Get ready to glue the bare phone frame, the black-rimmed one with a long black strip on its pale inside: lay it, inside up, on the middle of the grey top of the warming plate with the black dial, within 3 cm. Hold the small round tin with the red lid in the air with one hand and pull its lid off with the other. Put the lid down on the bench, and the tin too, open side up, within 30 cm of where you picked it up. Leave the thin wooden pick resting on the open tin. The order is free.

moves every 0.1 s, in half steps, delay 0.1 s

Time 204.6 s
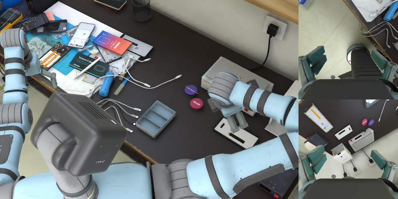C554 R545735411518590539462470587120e577672347 L391759452500600500599500510120e397720395

hold
R500504500 L500504500
R500518500e500518500 L500518500e500518500
R500534500e499534499 L500534500e500536500
R500546500e500548500 L500546500e500548500
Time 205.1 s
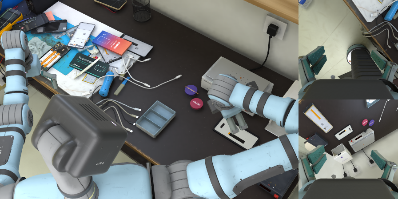C554 R545738411518590539462469587120e578674348 L391762452500600500599500510120e397721395

R500550500e503554503 L500550500e501548499
R500548500e503550503 L500548500e501546499
R500544500e501544501 L500544500e500544500
R499540499e500540500 L500540500e500542500
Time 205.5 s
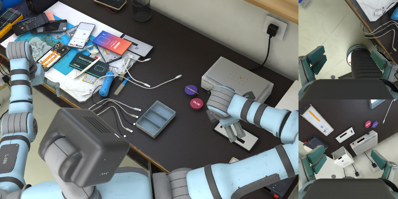C554 R545749411518590539462469587120e578685348 L391773452500600500599500510120e397732395

R499538499e499538499 L500538500e500540500
R500528500e496528496 L500528500e500536503
R500512500e496512496 L500512500e500520503
hold
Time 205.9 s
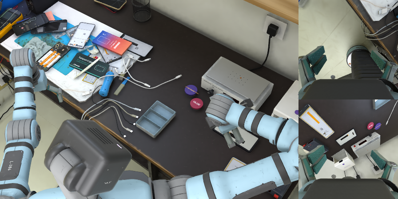C554 R545757411518590539462470587120e578693348 L391780452500600500599500510120e397740395

hold
hold
R500502500
hold
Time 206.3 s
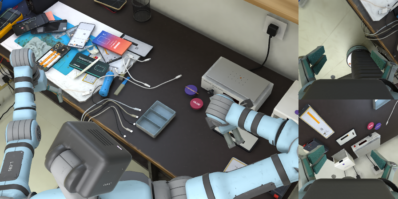C554 R545756411518590539462469587120e577693347 L391780452500600500599500510120e397741395

R503500503501502501500
R510498513501506504500
R524494527503514509500
R539494540504522516500
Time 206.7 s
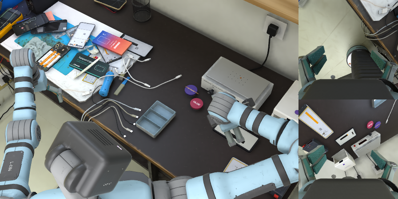C554 R547756413518590539466468588120e578695347 L391780452500600500599500510120e397741395

R551496550505528523500
R565502554504534527500
R580514551501538533500
R583530543499540537500
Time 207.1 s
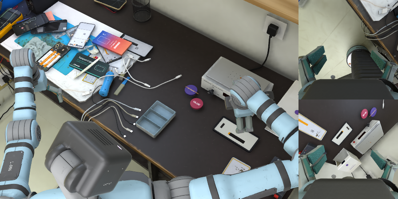C554 R560756424508592538493463593120e581705348 L391780452500600500599500510120e397741395

R580550531495542541500
R572568520492540544500
R556582510488536545500
R538594499486532546500
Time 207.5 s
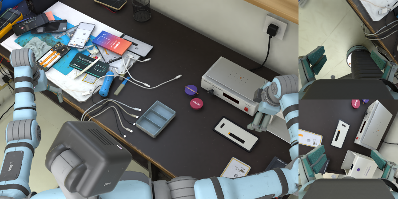C554 R576768430486593533532473591120e582723351 L391780452500600500599500510120e397741395

R517600495485528545500
R504594490487524541500
R492580489488520534500
R486566488490514527500
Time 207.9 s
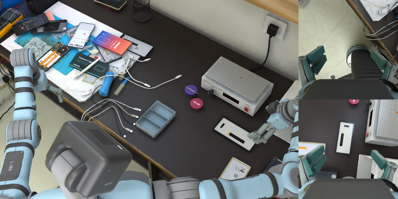C554 R579788428459587529554498584120e578741357 L392780452500600500599500510120e397741395

R486546491493510518500
R492524494
R497508497499502501500
hold
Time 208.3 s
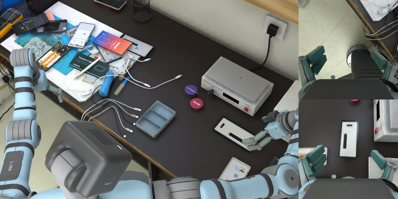C554 R577797426451582528559508581120e575748359 L391780452500600500599500510120e397741395

hold
R497510500499500499468
R493524501
R489536503
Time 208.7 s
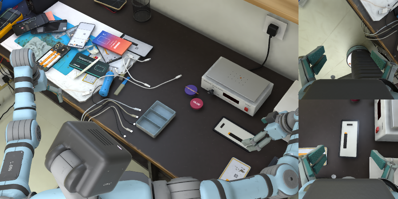C554 R576799426451583527559508581115e574748359 L391780452500600500599500510120e397741395

R489542503
R491540503
R496530501
R497518500
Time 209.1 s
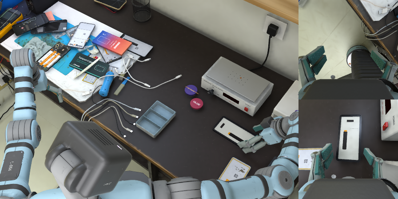C554 R574807427450582527559509581088e572753360 L391780452500600500599500510120e397741395

R500508500
R500502500 L499500499
hold
hold
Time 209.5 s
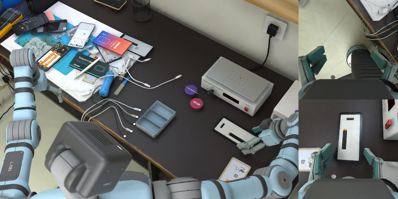C554 R574809427451583527559508581088e571754361 L391780452500600500599500510120e397741395

hold
R500500500499500499460
R500500500499500499460
R499500499500500500460
R497502500501500501490
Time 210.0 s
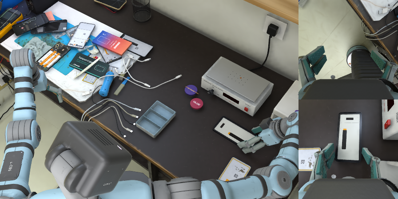C554 R574808427452583527559508580077e571754361 L391780452500600500599500510120e397741395

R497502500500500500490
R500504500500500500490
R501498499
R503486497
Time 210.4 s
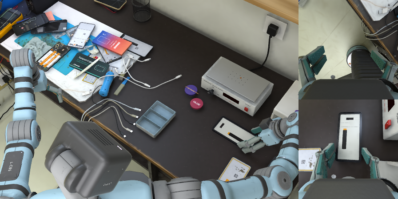C554 R574808427451583527559508580076e571754361 L391780452500600500599500510120e397741395

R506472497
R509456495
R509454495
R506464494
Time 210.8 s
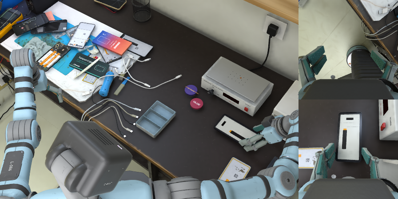C554 R576803427452583527559508580076e573751359 L391780452500600500599500510120e397741395

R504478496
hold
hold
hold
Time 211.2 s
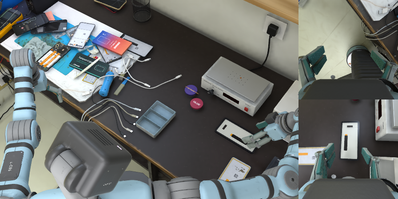C554 R577798426451583527559508580077e575748358 L391780452500600500599500510120e397741395

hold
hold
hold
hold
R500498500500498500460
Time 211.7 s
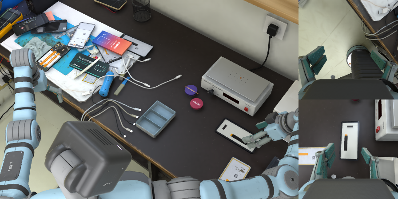C554 R577798426451583527559508580072e575748358 L391780452500600500599500510120e397741395

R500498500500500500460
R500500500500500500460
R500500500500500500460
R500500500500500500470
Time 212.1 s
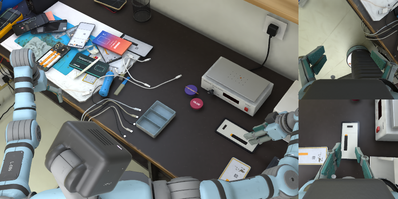C554 R577798426451583527558508581030e575748358 L391780452500600500599500510120e397741395

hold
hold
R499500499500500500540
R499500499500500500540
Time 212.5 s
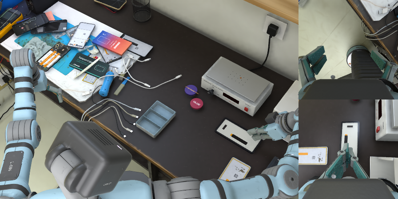C554 R577798426451583527558508581000e575748358 L391780452500600500599500510120e397741395

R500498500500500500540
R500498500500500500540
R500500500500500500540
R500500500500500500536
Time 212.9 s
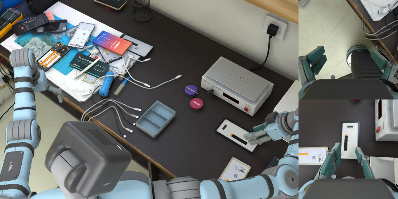C554 R577798426451583527558508581052e575748358 L391780452500600500599500510120e397741395

hold
hold
hold
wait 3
R500510500
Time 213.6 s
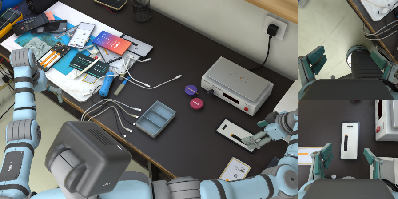C554 R577798426451583527558508581088e575748358 L391780452500600500599500510120e397741395

R500522500500498500500
R499534501
R499538501
R499536501
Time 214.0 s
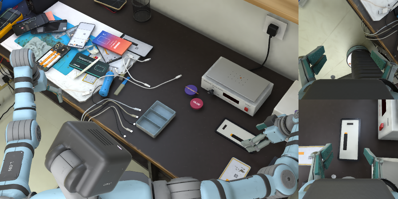C554 R576803426450582527558509581088e573750360 L391780452500600500599500510120e397741395

R499528501500498497500
R499518501
R500508500
hold
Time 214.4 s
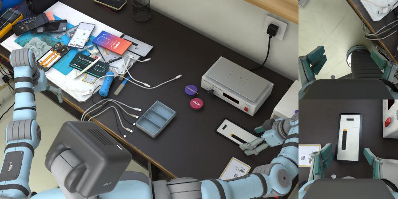C554 R576809426450583526557508582088e571753362 L391780452500600500599500510120e397741395

hold
R500500500
hold
R500500500500500500460
R500500500500500500460
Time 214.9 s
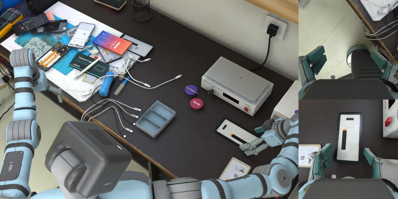C554 R576809426451583526557508582088e571753362 L391780452500600500599500510120e397741395

R500500500500500500460
R499502499500500500460
R499502501500500500490
R500502500500500500490
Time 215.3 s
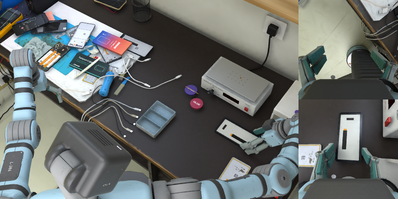C554 R576808426451583526557508582076e571753362 L391780452500600500599500510120e397741395

R500502500500500500490
hold
R500496500
R503486497
R507472496
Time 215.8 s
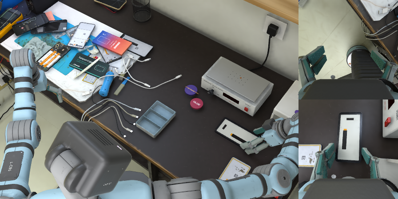C554 R576808426451583526557508582076e571753362 L391780452500600500599500510120e397741395

R509458495
R509456495
R506464494
R504476496
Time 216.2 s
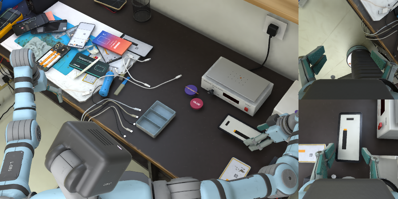C554 R578800425451583526557508582076e573749360 L391780452500600500599500510120e397741395

hold
hold
hold
R500486506500502500500
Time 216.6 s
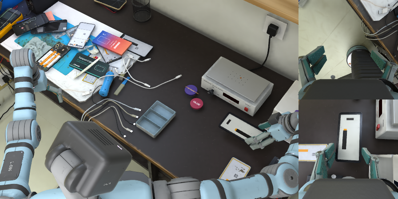C554 R579798425451583526557508582076e574747359 L391780452500600500599500510120e397741395

R498472513500506500500
R495452521500510500500
R494432531501514501500
R492422544501520501500
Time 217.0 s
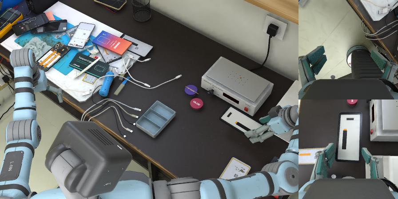C554 R578790428453583528561508578076e575746360 L391780452500600500599500510120e397741395

R491420554501524501500
R489430561501526501500
R489440566503528500500
R487454570503532500500
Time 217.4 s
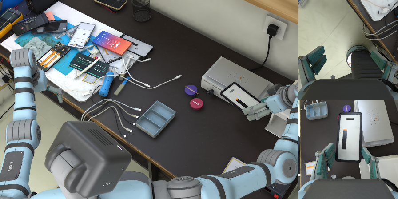C554 R576774440458583536575509566076e573742367 L391780452500600500599500510120e397741395

R487472570503532500500
R489494572503532500500
R489514572503532500500
R489534569501530499500
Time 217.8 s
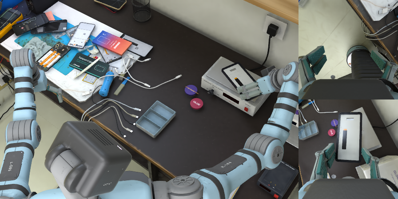C554 R574769455467583545588509547076e566742378 L391780452500600500599500510120e397741395

R490552565501530499500
R492564555503526497500
R495566541503520497500
R498558524501512499500
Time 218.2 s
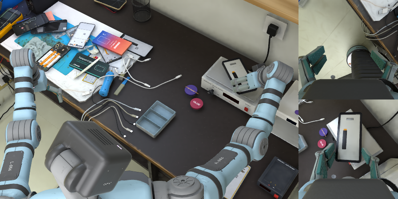C554 R572781468476583551595509529076e558745386 L391780452500600500599500510120e397741395

R498544510500506497500
R500528503
R500514500
hold
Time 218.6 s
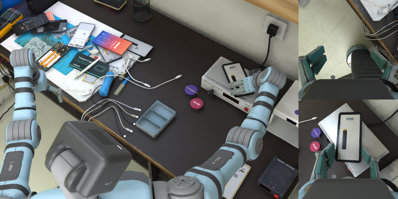C554 R572789470480583552596508525076e555747388 L391780452500600500599500510120e397741395

hold
R500504500500500500500
hold
R500504500500500500512
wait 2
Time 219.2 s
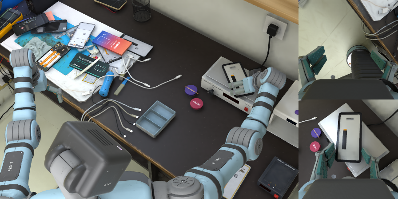C554 R572789470480583552597508525076e555747388 L391780452500600500599500510120e397741395

hold
R499500499 L500500500500500500460
R499498499 L504502499500504497460
R500494497 L510502499502508493460
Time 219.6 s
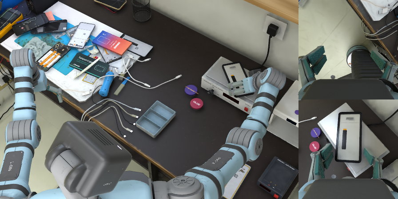C554 R572789470480583552597508525088e555748387 L391780452500600500599500510117e397741395

R501486496 L517504500502516487460
R500482494500500500473 L525506500503522483478
R492476494497502500500 L530508499503524480500
R477472494496506499500 L531508498505528479500
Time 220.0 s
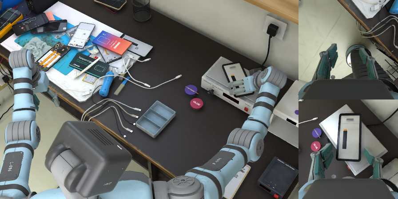C554 R572787470480583552597508525087e556748387 L395781452508600501600492499063e397742395

R459476495494510497500 L533506496505528476500
R444482493490514498500 L534506498506528475500
R429490493489518497500 L534506498508528473500
R421498493486520497500 L535504496510526473500
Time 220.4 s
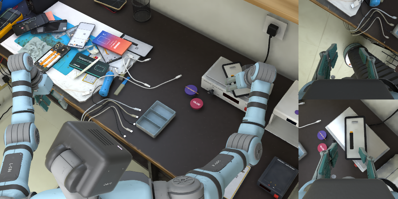C554 R564782468486586550598507517061e554752386 L403783452525597501594476478063e395744394

R419512494486520497500 L533502496509524475500
R422524494486520497500 L533502496509524475500
R422538494486520497500 L534500495510522473500
R422548494486518497500 L534498495512522472500
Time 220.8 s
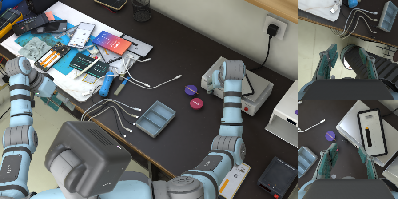C554 R547784467496590543600504500061e543759389 L410784451543590500582461458063e394746393

R434550495489516497500 L533498496512522472500
R446548493492514497500 L534496495513522471500
R465534495493508498500 L534494495515520472500
R477522497496504499500 L535492494516518471500
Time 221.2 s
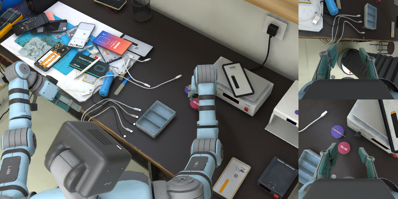C554 R533794466504593535599501487061e529766391 L418783450560580499565451442063e393748392

R490510498 L533492494515516472500
L528494495513514473500
L518494496510510482500
L511496497507506487500
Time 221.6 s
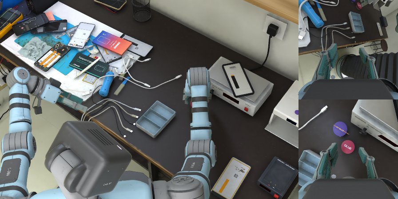C554 R530798465506594533599499485061e526767391 L425782449575566498546447429063e392751391

hold
L501500499
hold
hold
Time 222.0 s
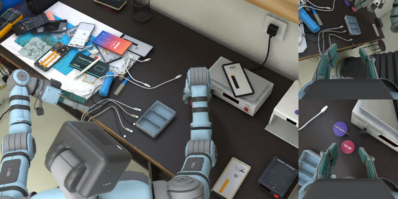C554 R530798465505594533599500485061e526767391 L427781449578562498541447426063e392752390

R500510503
R501522504
R501532507
R500540508
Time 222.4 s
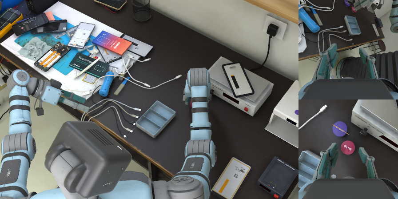C554 R530800466505594533599500485061e526767391 L427781449578562499541447426063e392752390

R501536507
R501528504
R499516501
R500508500
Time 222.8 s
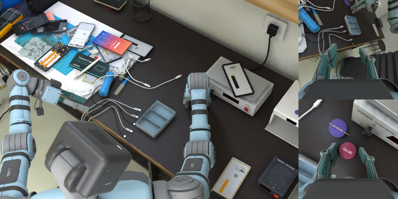C554 R530808468505594533599500485061e525768390 L427781449578562499541447426063e392752390

hold
hold
hold
R500504500
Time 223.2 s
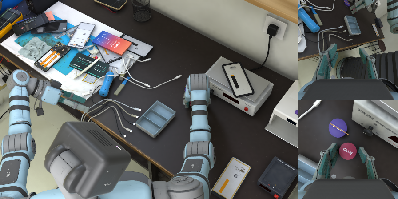C554 R530808468505594534599500485061e525768390 L427781448578562499541447426063e392752390

R500500500
R500498500
R500496500500500500500
hold
hold
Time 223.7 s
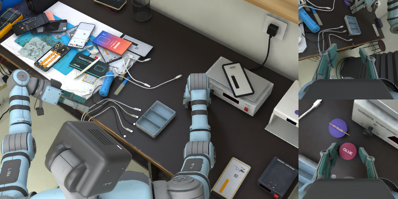C554 R530808468505594533599500485061e525768390 L427781449578562498541447426063e392752390

R499498499500500500460
R500500500500500500460
R500500500500500500460
R500500500500500500460
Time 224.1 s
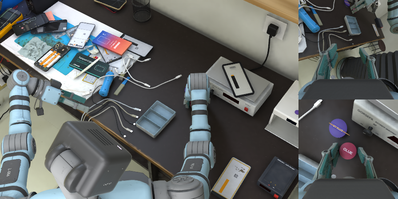C554 R530807468505594533599500485049e525768390 L427781449578562498541447426063e392752390

R500500500500500500490
R500498500500500500490
R500498500500500500490
R500490500
R500482497
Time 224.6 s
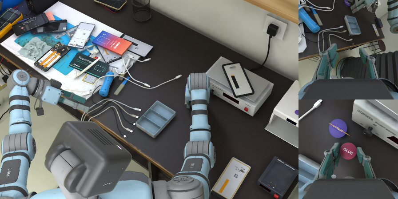C554 R530807468505594533599500485047e525768390 L427781449578562498541447426063e392752390

R501472499
R500468500
R500472500
R500478500
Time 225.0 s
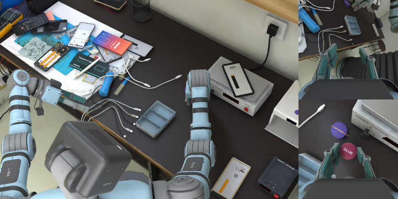C554 R530802468505594534599500485047e526767391 L427781449578562498541447426063e392752390

R500486500
hold
hold
hold
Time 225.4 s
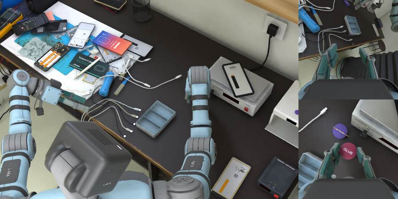C554 R530799468505594533599500485047e526766392 L427781449578562498541447426063e392752390

R490492498500498503500 L501498499504500496500
R476484495500494508500 L504494499506498492500
R458470491500490517500 L506492500512496486500
R444460488498486524500 L510490499516496482500
R434452486497482528500 L513486499519494476500
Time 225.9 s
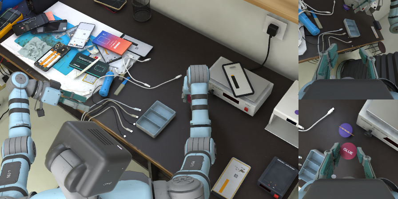C554 R525795467498594534599507489047e526765392 L427780449582557503539448424063e391755388

R428448486498480530500 L514484500520494475500
R424444484498478532500 L514484500522494474500
R424444484498478532500 L514484497520494472500
R425444483498480532500 L514484497520494472500
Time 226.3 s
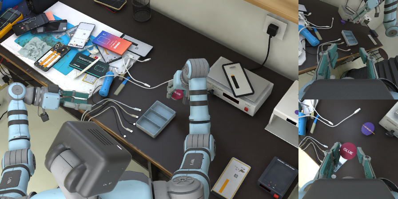C554 R510784463473591531596527503047e525763394 L430777449590541514534454418063e389764382

R425444483498480532500 L513484499522492474500
R424444484499478534500 L513482499523492472500
R424444484499478534500 L514482497523492472500
R425444483498478532500 L513484499520492472500
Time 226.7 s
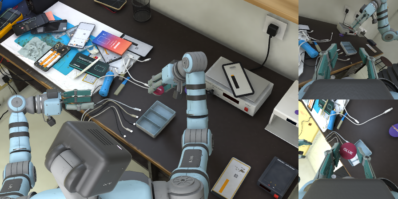C554 R493772460449582525586548517047e523759397 L434773448595520524530461413063e389771376

R425444483498478532500 L513484499519494473500
R425442483499480534500 L513484499522494474500
R427444484498480532500 L513484499522492474500
R428444483498480532500 L514484497523492472500
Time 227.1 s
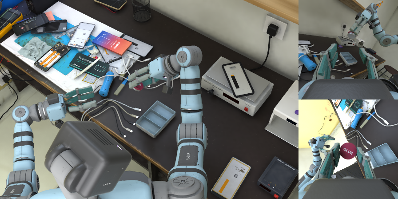C554 R477760457428568515569567528047e519756400 L436770448595497530527470409063e391776372

R434448483499482528500 L514484497523492472500
R449460488500486523500 L513482499522492474500
R466474494500490517500 L510484499520492475500
R483486497 L511484497520494475500
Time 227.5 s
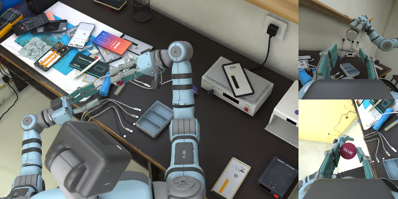C554 R463749453415553503551579535047e514753402 L439766448590473533528480406063e395779369

L514484497520494475500
L513484499519494476500
L510486499516494479500
L507490499512496486500
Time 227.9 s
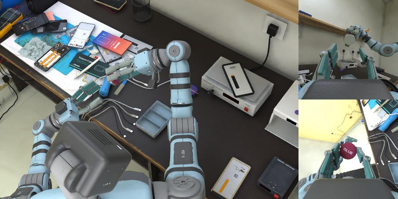C554 R461748453413550502547581536047e513753402 L442763447582451531529489405063e400778371

L504494499507498490500
hold
hold
hold
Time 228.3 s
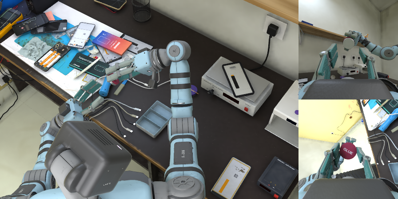C554 R461748453413550502547581536047e513753402 L443761447576443529531492405063e403776373

L508494503
L518486505
L530478510
L538472513
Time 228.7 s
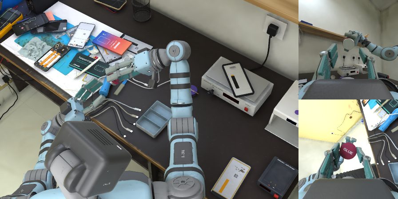C554 R461748453413550502547581536047e513753402 L445760448577443529531492405063e404776373

L535472513
L530478510
L518486507
L508492503
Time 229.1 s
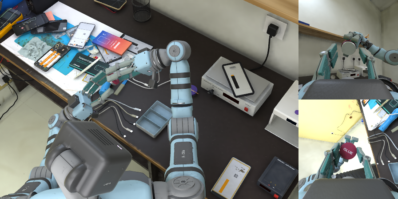C554 R461748453413550502547581536047e513753402 L452754451577443529530493405063e408774375

hold
L500500500
hold
hold
hold
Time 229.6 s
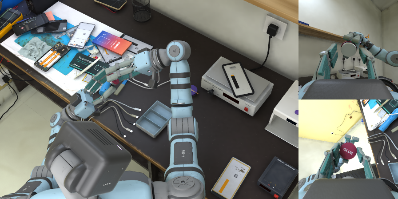C554 R461748453413550502547581536047e513753402 L453753451577443529531492405063e409774375

L500500500501500501460
L500500500501500501460
L499500499500500500460
L499500499499500499460
L500500500500498500490
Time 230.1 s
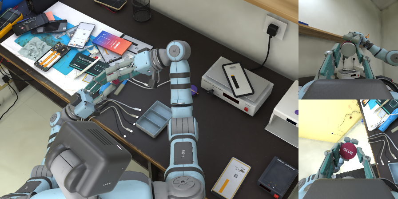C554 R461748453413550502547580536047e513753402 L453753451577443529531493405045e409774375

L500498500500498500490
L500498500500500500490
hold
L499500501
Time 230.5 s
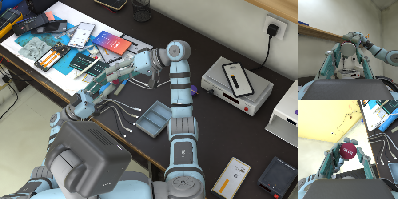C554 R461747453413549502547581536047e513753402 L453753451577443529531493405044e409774375

R501498499
R506494500
R513490502
R518488505 L500500500
R521484507
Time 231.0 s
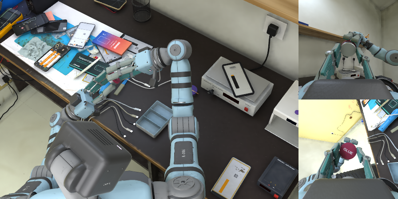C554 R462747454413550502547581536047e514752403 L453753451577443529531493405044e409774375

R518484507
R515488507
R510494504
hold
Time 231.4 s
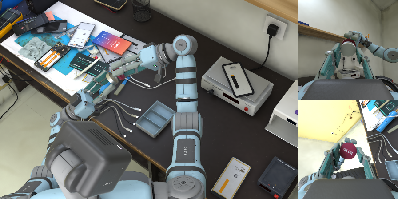C554 R466744455413549502547581536047e516748404 L453753451577443529531493405044e409774375

hold
hold
hold
R509508497503500497500
R520520498504502493500
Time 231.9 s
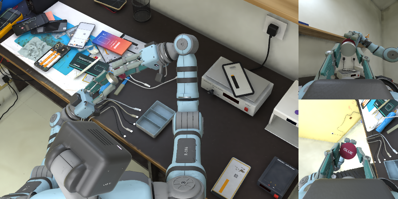C554 R467743455413550502547581536047e517748404 L453753451577443529531493405044e409774375

R534538498504504487500
R545552498506504480500
R557562495509504478500
R565568493510504473500
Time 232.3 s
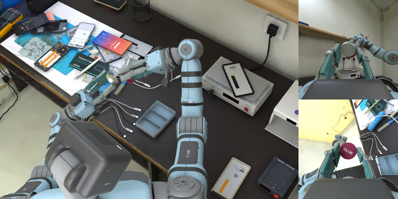C554 R474751455418557506555574538047e520752402 L453753451577443529531493405044e409774375

R565568493509502472500
R564564491506502472500
R567566489508502470500
R570566486509500469500
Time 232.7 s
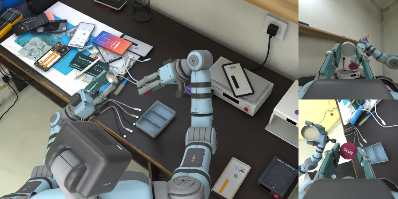C554 R488766453431571513569559541047e527759396 L453753451577443529531493405044e409774375

R572566483506498469500
R574564482505496468500
R570560483503496466500
R568556481502496468500
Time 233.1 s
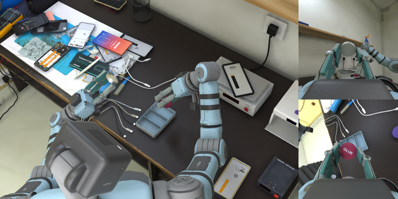C554 R504780450448584517580540545047e534765390 L453753451577443529531493405044e409774375

R571556479502496468500
R574556476501494466500
R574552476501494466500
R567548477501494469500
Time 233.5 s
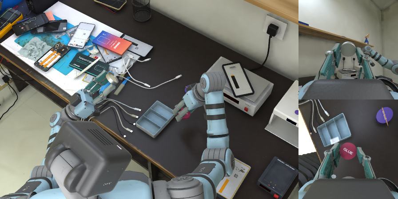C554 R519793445469594517585519549047e539769383 L453753451577443529531493405044e409774375

R556546480499494473500
R544546485499494479500
R527540491499496484500
R511532495
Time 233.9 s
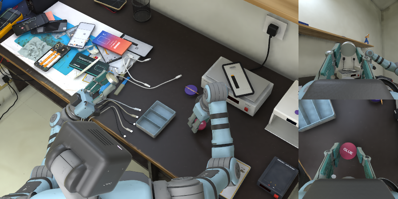C554 R532803441486598516585503553047e542772378 L453753451577443529531493405044e409774375

R504520499
R501510499
R499504499
hold
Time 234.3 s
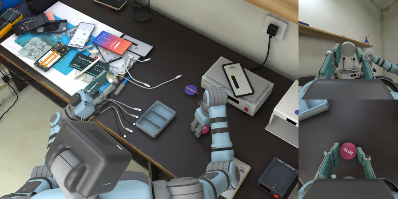C554 R534808440490598515584500554047e542774376 L453753451577443529531493405044e409774375

hold
hold
R499500501500500500513
hold
R500500500
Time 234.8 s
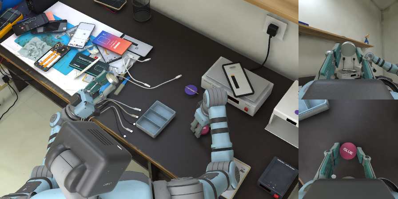C554 R533808440490598515584500554048e541774376 L453753451577443529531493405044e409774375

hold
hold
R500494500
R500488500
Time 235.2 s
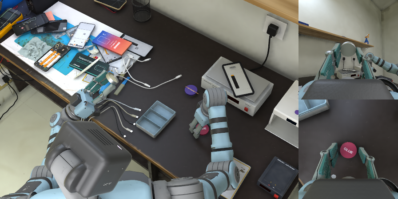C554 R533808440490598515584500554061e541774376 L453753451577443529531493405044e409774375

R500482497
R493474501500502503500
R480468505500504508500
R462462512500504517500
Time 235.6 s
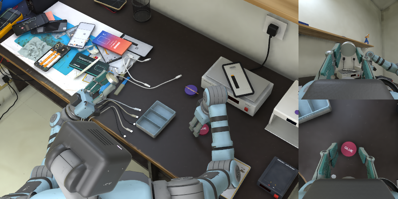C554 R533804441489598516585501553061e542773377 L453753451577443529531493405044e409774375

R444454520502506526500
R433450523501508530500
R427448523499508534500
R425444523498506535500
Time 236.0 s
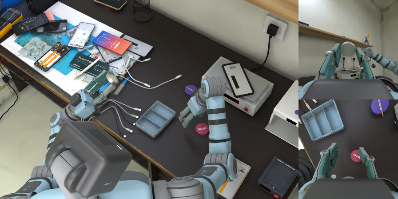C554 R522795444474595517586514549061e539770382 L453753451577443529531493405044e409774375

R423440524498504535500
R426440521498504532500
R428438517495504532500
R430438517495502532500
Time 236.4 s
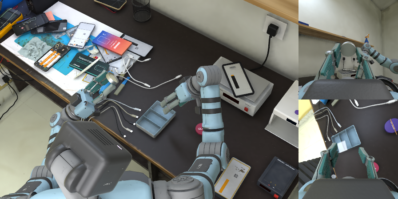C554 R506782449453586517582536545061e534765389 L453753451577443529531493405044e409774375

R428434517495502532500
R428432514492500532500
R426428513492498532500
R428426511492498532500
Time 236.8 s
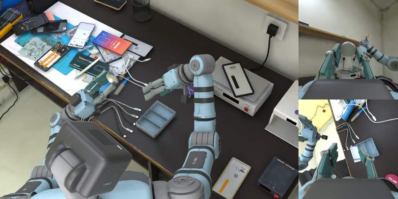C554 R490768453434574514572556542061e528760396 L453753451577443529531493405044e409774375

R429426507491496531500
R433426506491496528500
R438432504491496525500
R449444502491496522500
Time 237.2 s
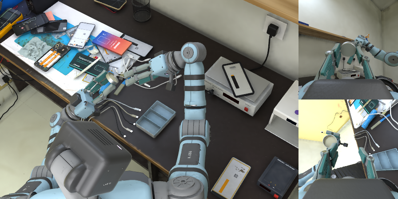C554 R475753455420559507557573539061e521753401 L453753451577443529531493405044e409774375

R466462502495496515500
R482478501497498508500
R494490500499500504500
hold
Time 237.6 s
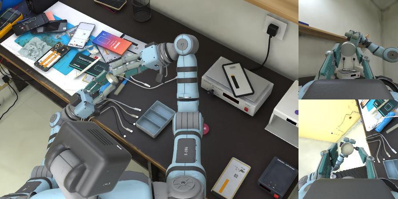C554 R467744455413550502547580537061e517748404 L453753451577443529531493405044e409774375

R500500500
hold
R494502497
R489508494
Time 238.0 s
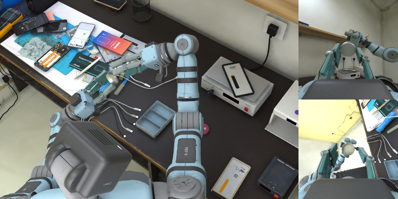C554 R467743455413549502547581536061e517748404 L453753451577443529531493405044e409774375

R482514493
R478518491
R479516493
R483510494
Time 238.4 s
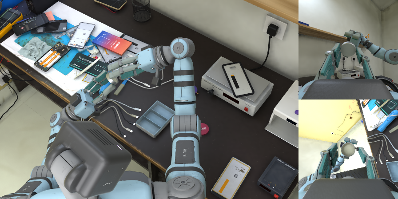C554 R463746454413549502547581537061e514751403 L453753451577443529531493405044e409774375

R493504496
hold
R500500500
R500500500500500500460
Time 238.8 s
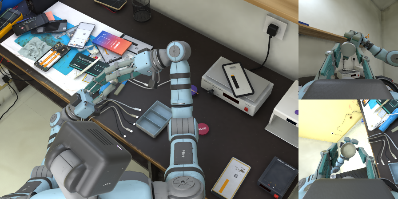C554 R461748453413549502547581536061e513753402 L453753451577443529531493405044e409774375

R499500499500500500460
R499500499500500500460
R500500500500500500460
R500498500500500500490
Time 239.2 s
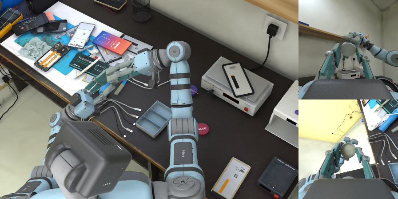C554 R461748453413549502547581536044e513753402 L453753451577443529531493405044e409774375

R500498500500500500490
R500498500500500500490
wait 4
L500500500500500500522
hold
hold
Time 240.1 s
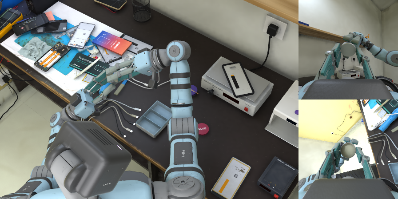C554 R461748453413549502547581536044e513753402 L453753451577443529531493405046e409774375

hold
hold
hold
L494504497
L485512493
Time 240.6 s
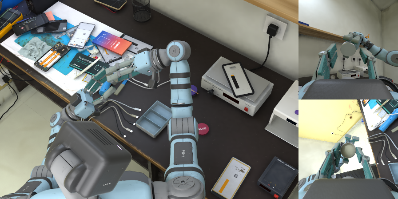C554 R461748453413549502547581536044e513753402 L453753451577443529531493405066e409774375

R504504499501500499500 L471522487
R513512502503498494500 L455532482
R530524505506494489500 L455532482
R549540508512492483500 L465526487
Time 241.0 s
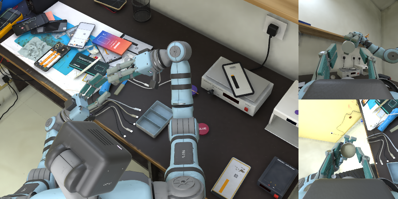C554 R462749453414551502548579538044e514753402 L447758449577443529531493405066e405776373

R565554510516490476500 L479516493
R573560513516490473500 L493506496
R575560511515490472500
R575562511516490471500
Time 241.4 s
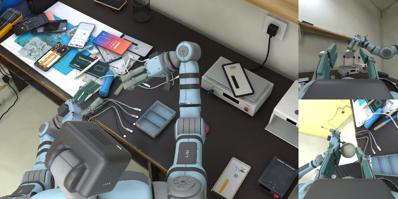C554 R475760455422563502555567549044e519752402 L442762447577443529531493405066e402777373

R575562511518490469500
R578564514519488468500
R580566514519488468500
R578564514519490471500
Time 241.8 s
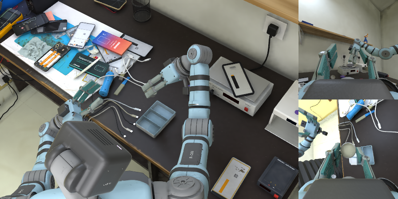C554 R492774458437577504563547562044e524753400 L442762447577443529531493405066e402777373

R579564513519490471500
R579564513519488468500
R580564514519488468500
R578564514519490471500
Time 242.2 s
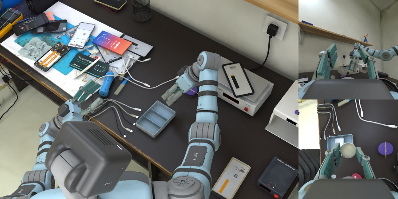C554 R510788461454588511564525573044e529755398 L442762447577443529531493405066e402777373

R568560513516492473500
R554554509513494479500
R538548508510496485500
R520540503507498490500
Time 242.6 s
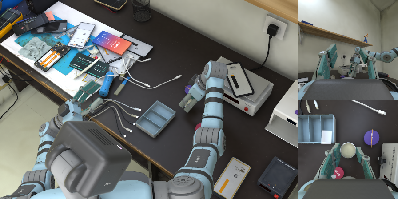C554 R524801464469593518561505579044e532758395 L442762447577443529531493405066e402777373

R507528502
R500516500
hold
hold
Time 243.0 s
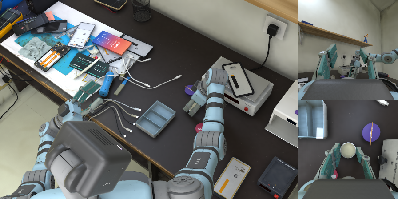C554 R527808464473594520560500580044e533761393 L442762447577443529531493405066e402777373

R500500500500500500516
hold
hold
hold
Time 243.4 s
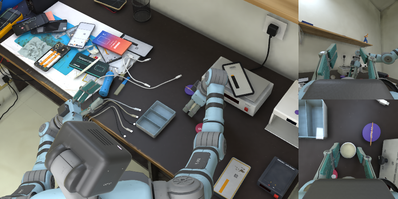C554 R527808464473594520560500580057e532761393 L442762447577443529531493405066e402777373

hold
R500496500
R500492500
R501484499
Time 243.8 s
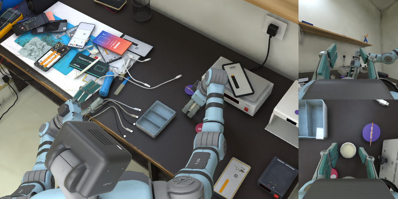C554 R527807464473594520560500580060e532761393 L442762447577443529531493405066e402777373

R503480500500500500460
R507478507504500501500
R510480519508500503500
R515482530513502504500
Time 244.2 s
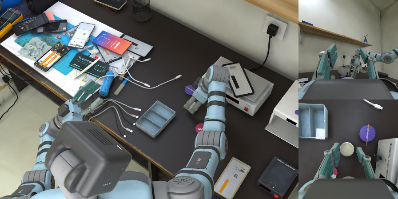C554 R528803465473593523560499580039e533760394 L442762447577443529531493405066e402777373

R518486539515502505500
R519490543518502505500
R519490543521504505500
R513490534517502503500
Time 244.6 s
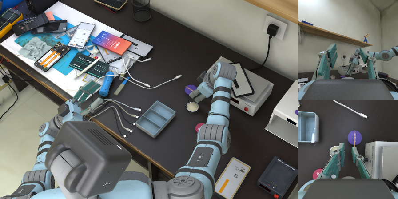C554 R532800474469589533562492578020e535755396 L442762447577443529531493405066e402777373

R509494521510502502500
R505498511506502500500
hold
hold
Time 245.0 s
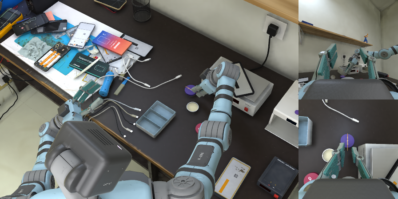C554 R533799478468586539562488577020e536752397 L442762447577443529531493405066e402777373

hold
hold
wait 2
R500502500500500500492
R499506501
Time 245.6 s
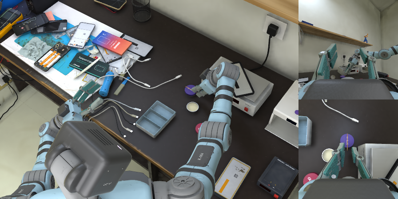C554 R533800478469586539563488577020e536752397 L442762447577443529531493405066e402777373

R496514501
R496518501
R497520503
R497518503
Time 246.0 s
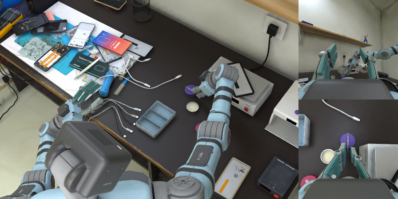C554 R533803478468586539563488577012e535752397 L442762447577443529531493405066e402777373

R499514501
R499510501
hold
hold
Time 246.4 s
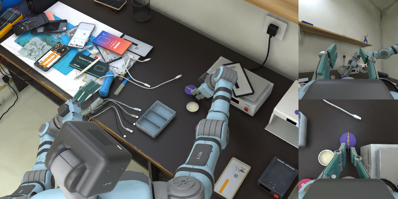C554 R532806479468586539563488577012e534751398 L442762447577443529531493405066e402777373

R500498500500500500488
hold
hold
hold
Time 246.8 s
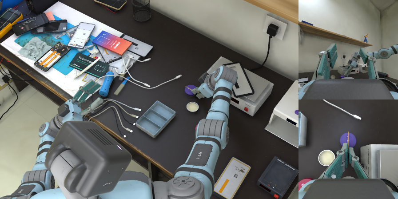C554 R532806479468586539563488577001e534751398 L442762447577443529531493405066e402777373

R500500500
hold
R500498500
R500490500
R500480500
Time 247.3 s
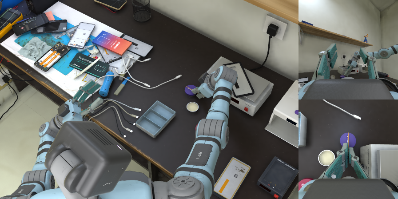C554 R532806479468586539563488577001e534751398 L442762447577443529531493405066e402777373

R501476499
R501476499
R499484499
hold
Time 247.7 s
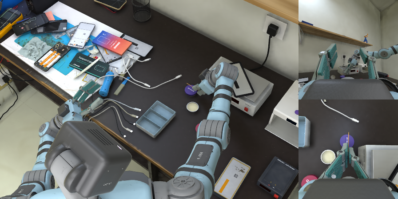C554 R533800479469586539563488577001e535751398 L442762447577443529531493405066e402777373

hold
hold
R499494493
R500486483
R499484467
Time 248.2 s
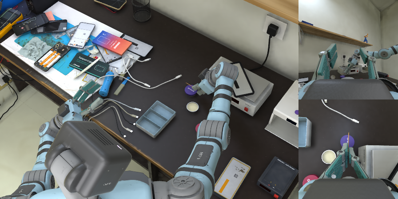C554 R532800478469586539563488577001e535753397 L442762447577443529531493405066e402777373

R499484453
R498496443
R497512439
R497528448
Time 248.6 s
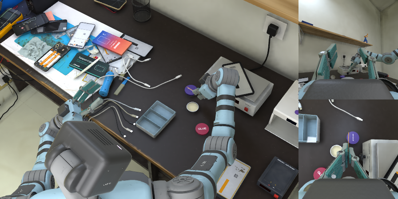C554 R532797469470586540563486576001e540763388 L442762447577443529531493405066e402777373

R497536459
R498536474
R500530489
R501518496
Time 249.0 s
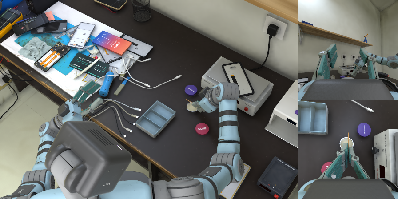C554 R531803460469586540563488577001e544769379 L442762447577443529531493405066e402777373

R500508497
hold
R500500500
hold
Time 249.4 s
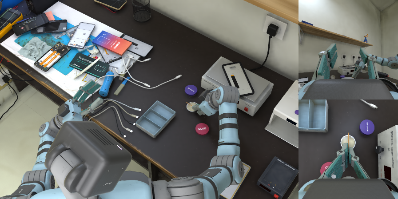C554 R532806459468586539563488577001e544770379 L442762447577443529531493405066e402777373

hold
R500500500500500500510
R500500500500500500507
hold
hold
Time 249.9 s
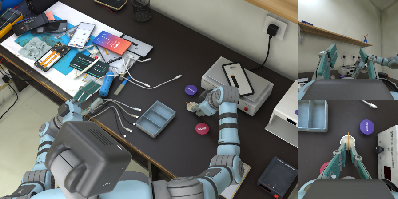C554 R532806460468586539563488577013e544770379 L442762447577443529531493405066e402777373

hold
R500496497
R501490496
R503486497
R504478496500500500540
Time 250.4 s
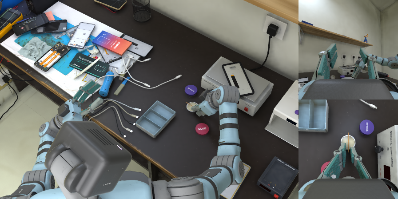C554 R532805459468586539563488577013e545770378 L442762447577443529531493405066e402777373

R507464490500500500540
R509450486500500500540
R513440485500498500540
R514438483500498500523
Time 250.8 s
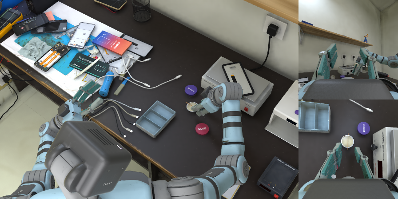C554 R533798457469586540563487577047e548768378 L442762447577443529531493405066e402777373

R512450486
R507464490
R501480496
hold
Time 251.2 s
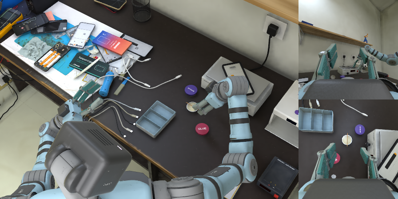C554 R536787454469586540562487577070e553764377 L442762447577443529531493405066e402777373

R500500500499500501500
hold
hold
hold
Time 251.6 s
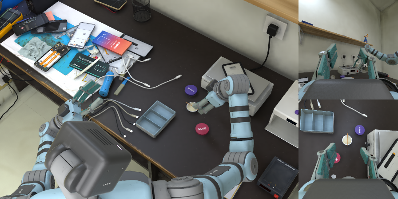C554 R536786454468586539562488577070e553763378 L442762447577443529531493405066e402777373

hold
hold
hold
hold
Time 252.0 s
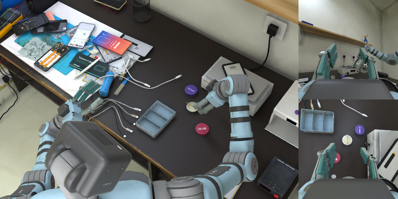C554 R536786454468586539562488577070e553763378 L442762447577443529531493405066e402777373

hold
hold
hold
hold
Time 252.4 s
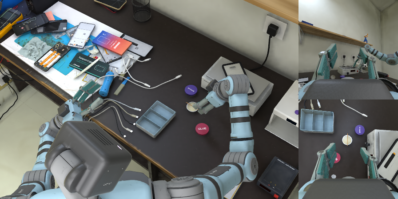C554 R536786454468586539562488577070e553763378 L442762447577443529531493405066e402777373

done
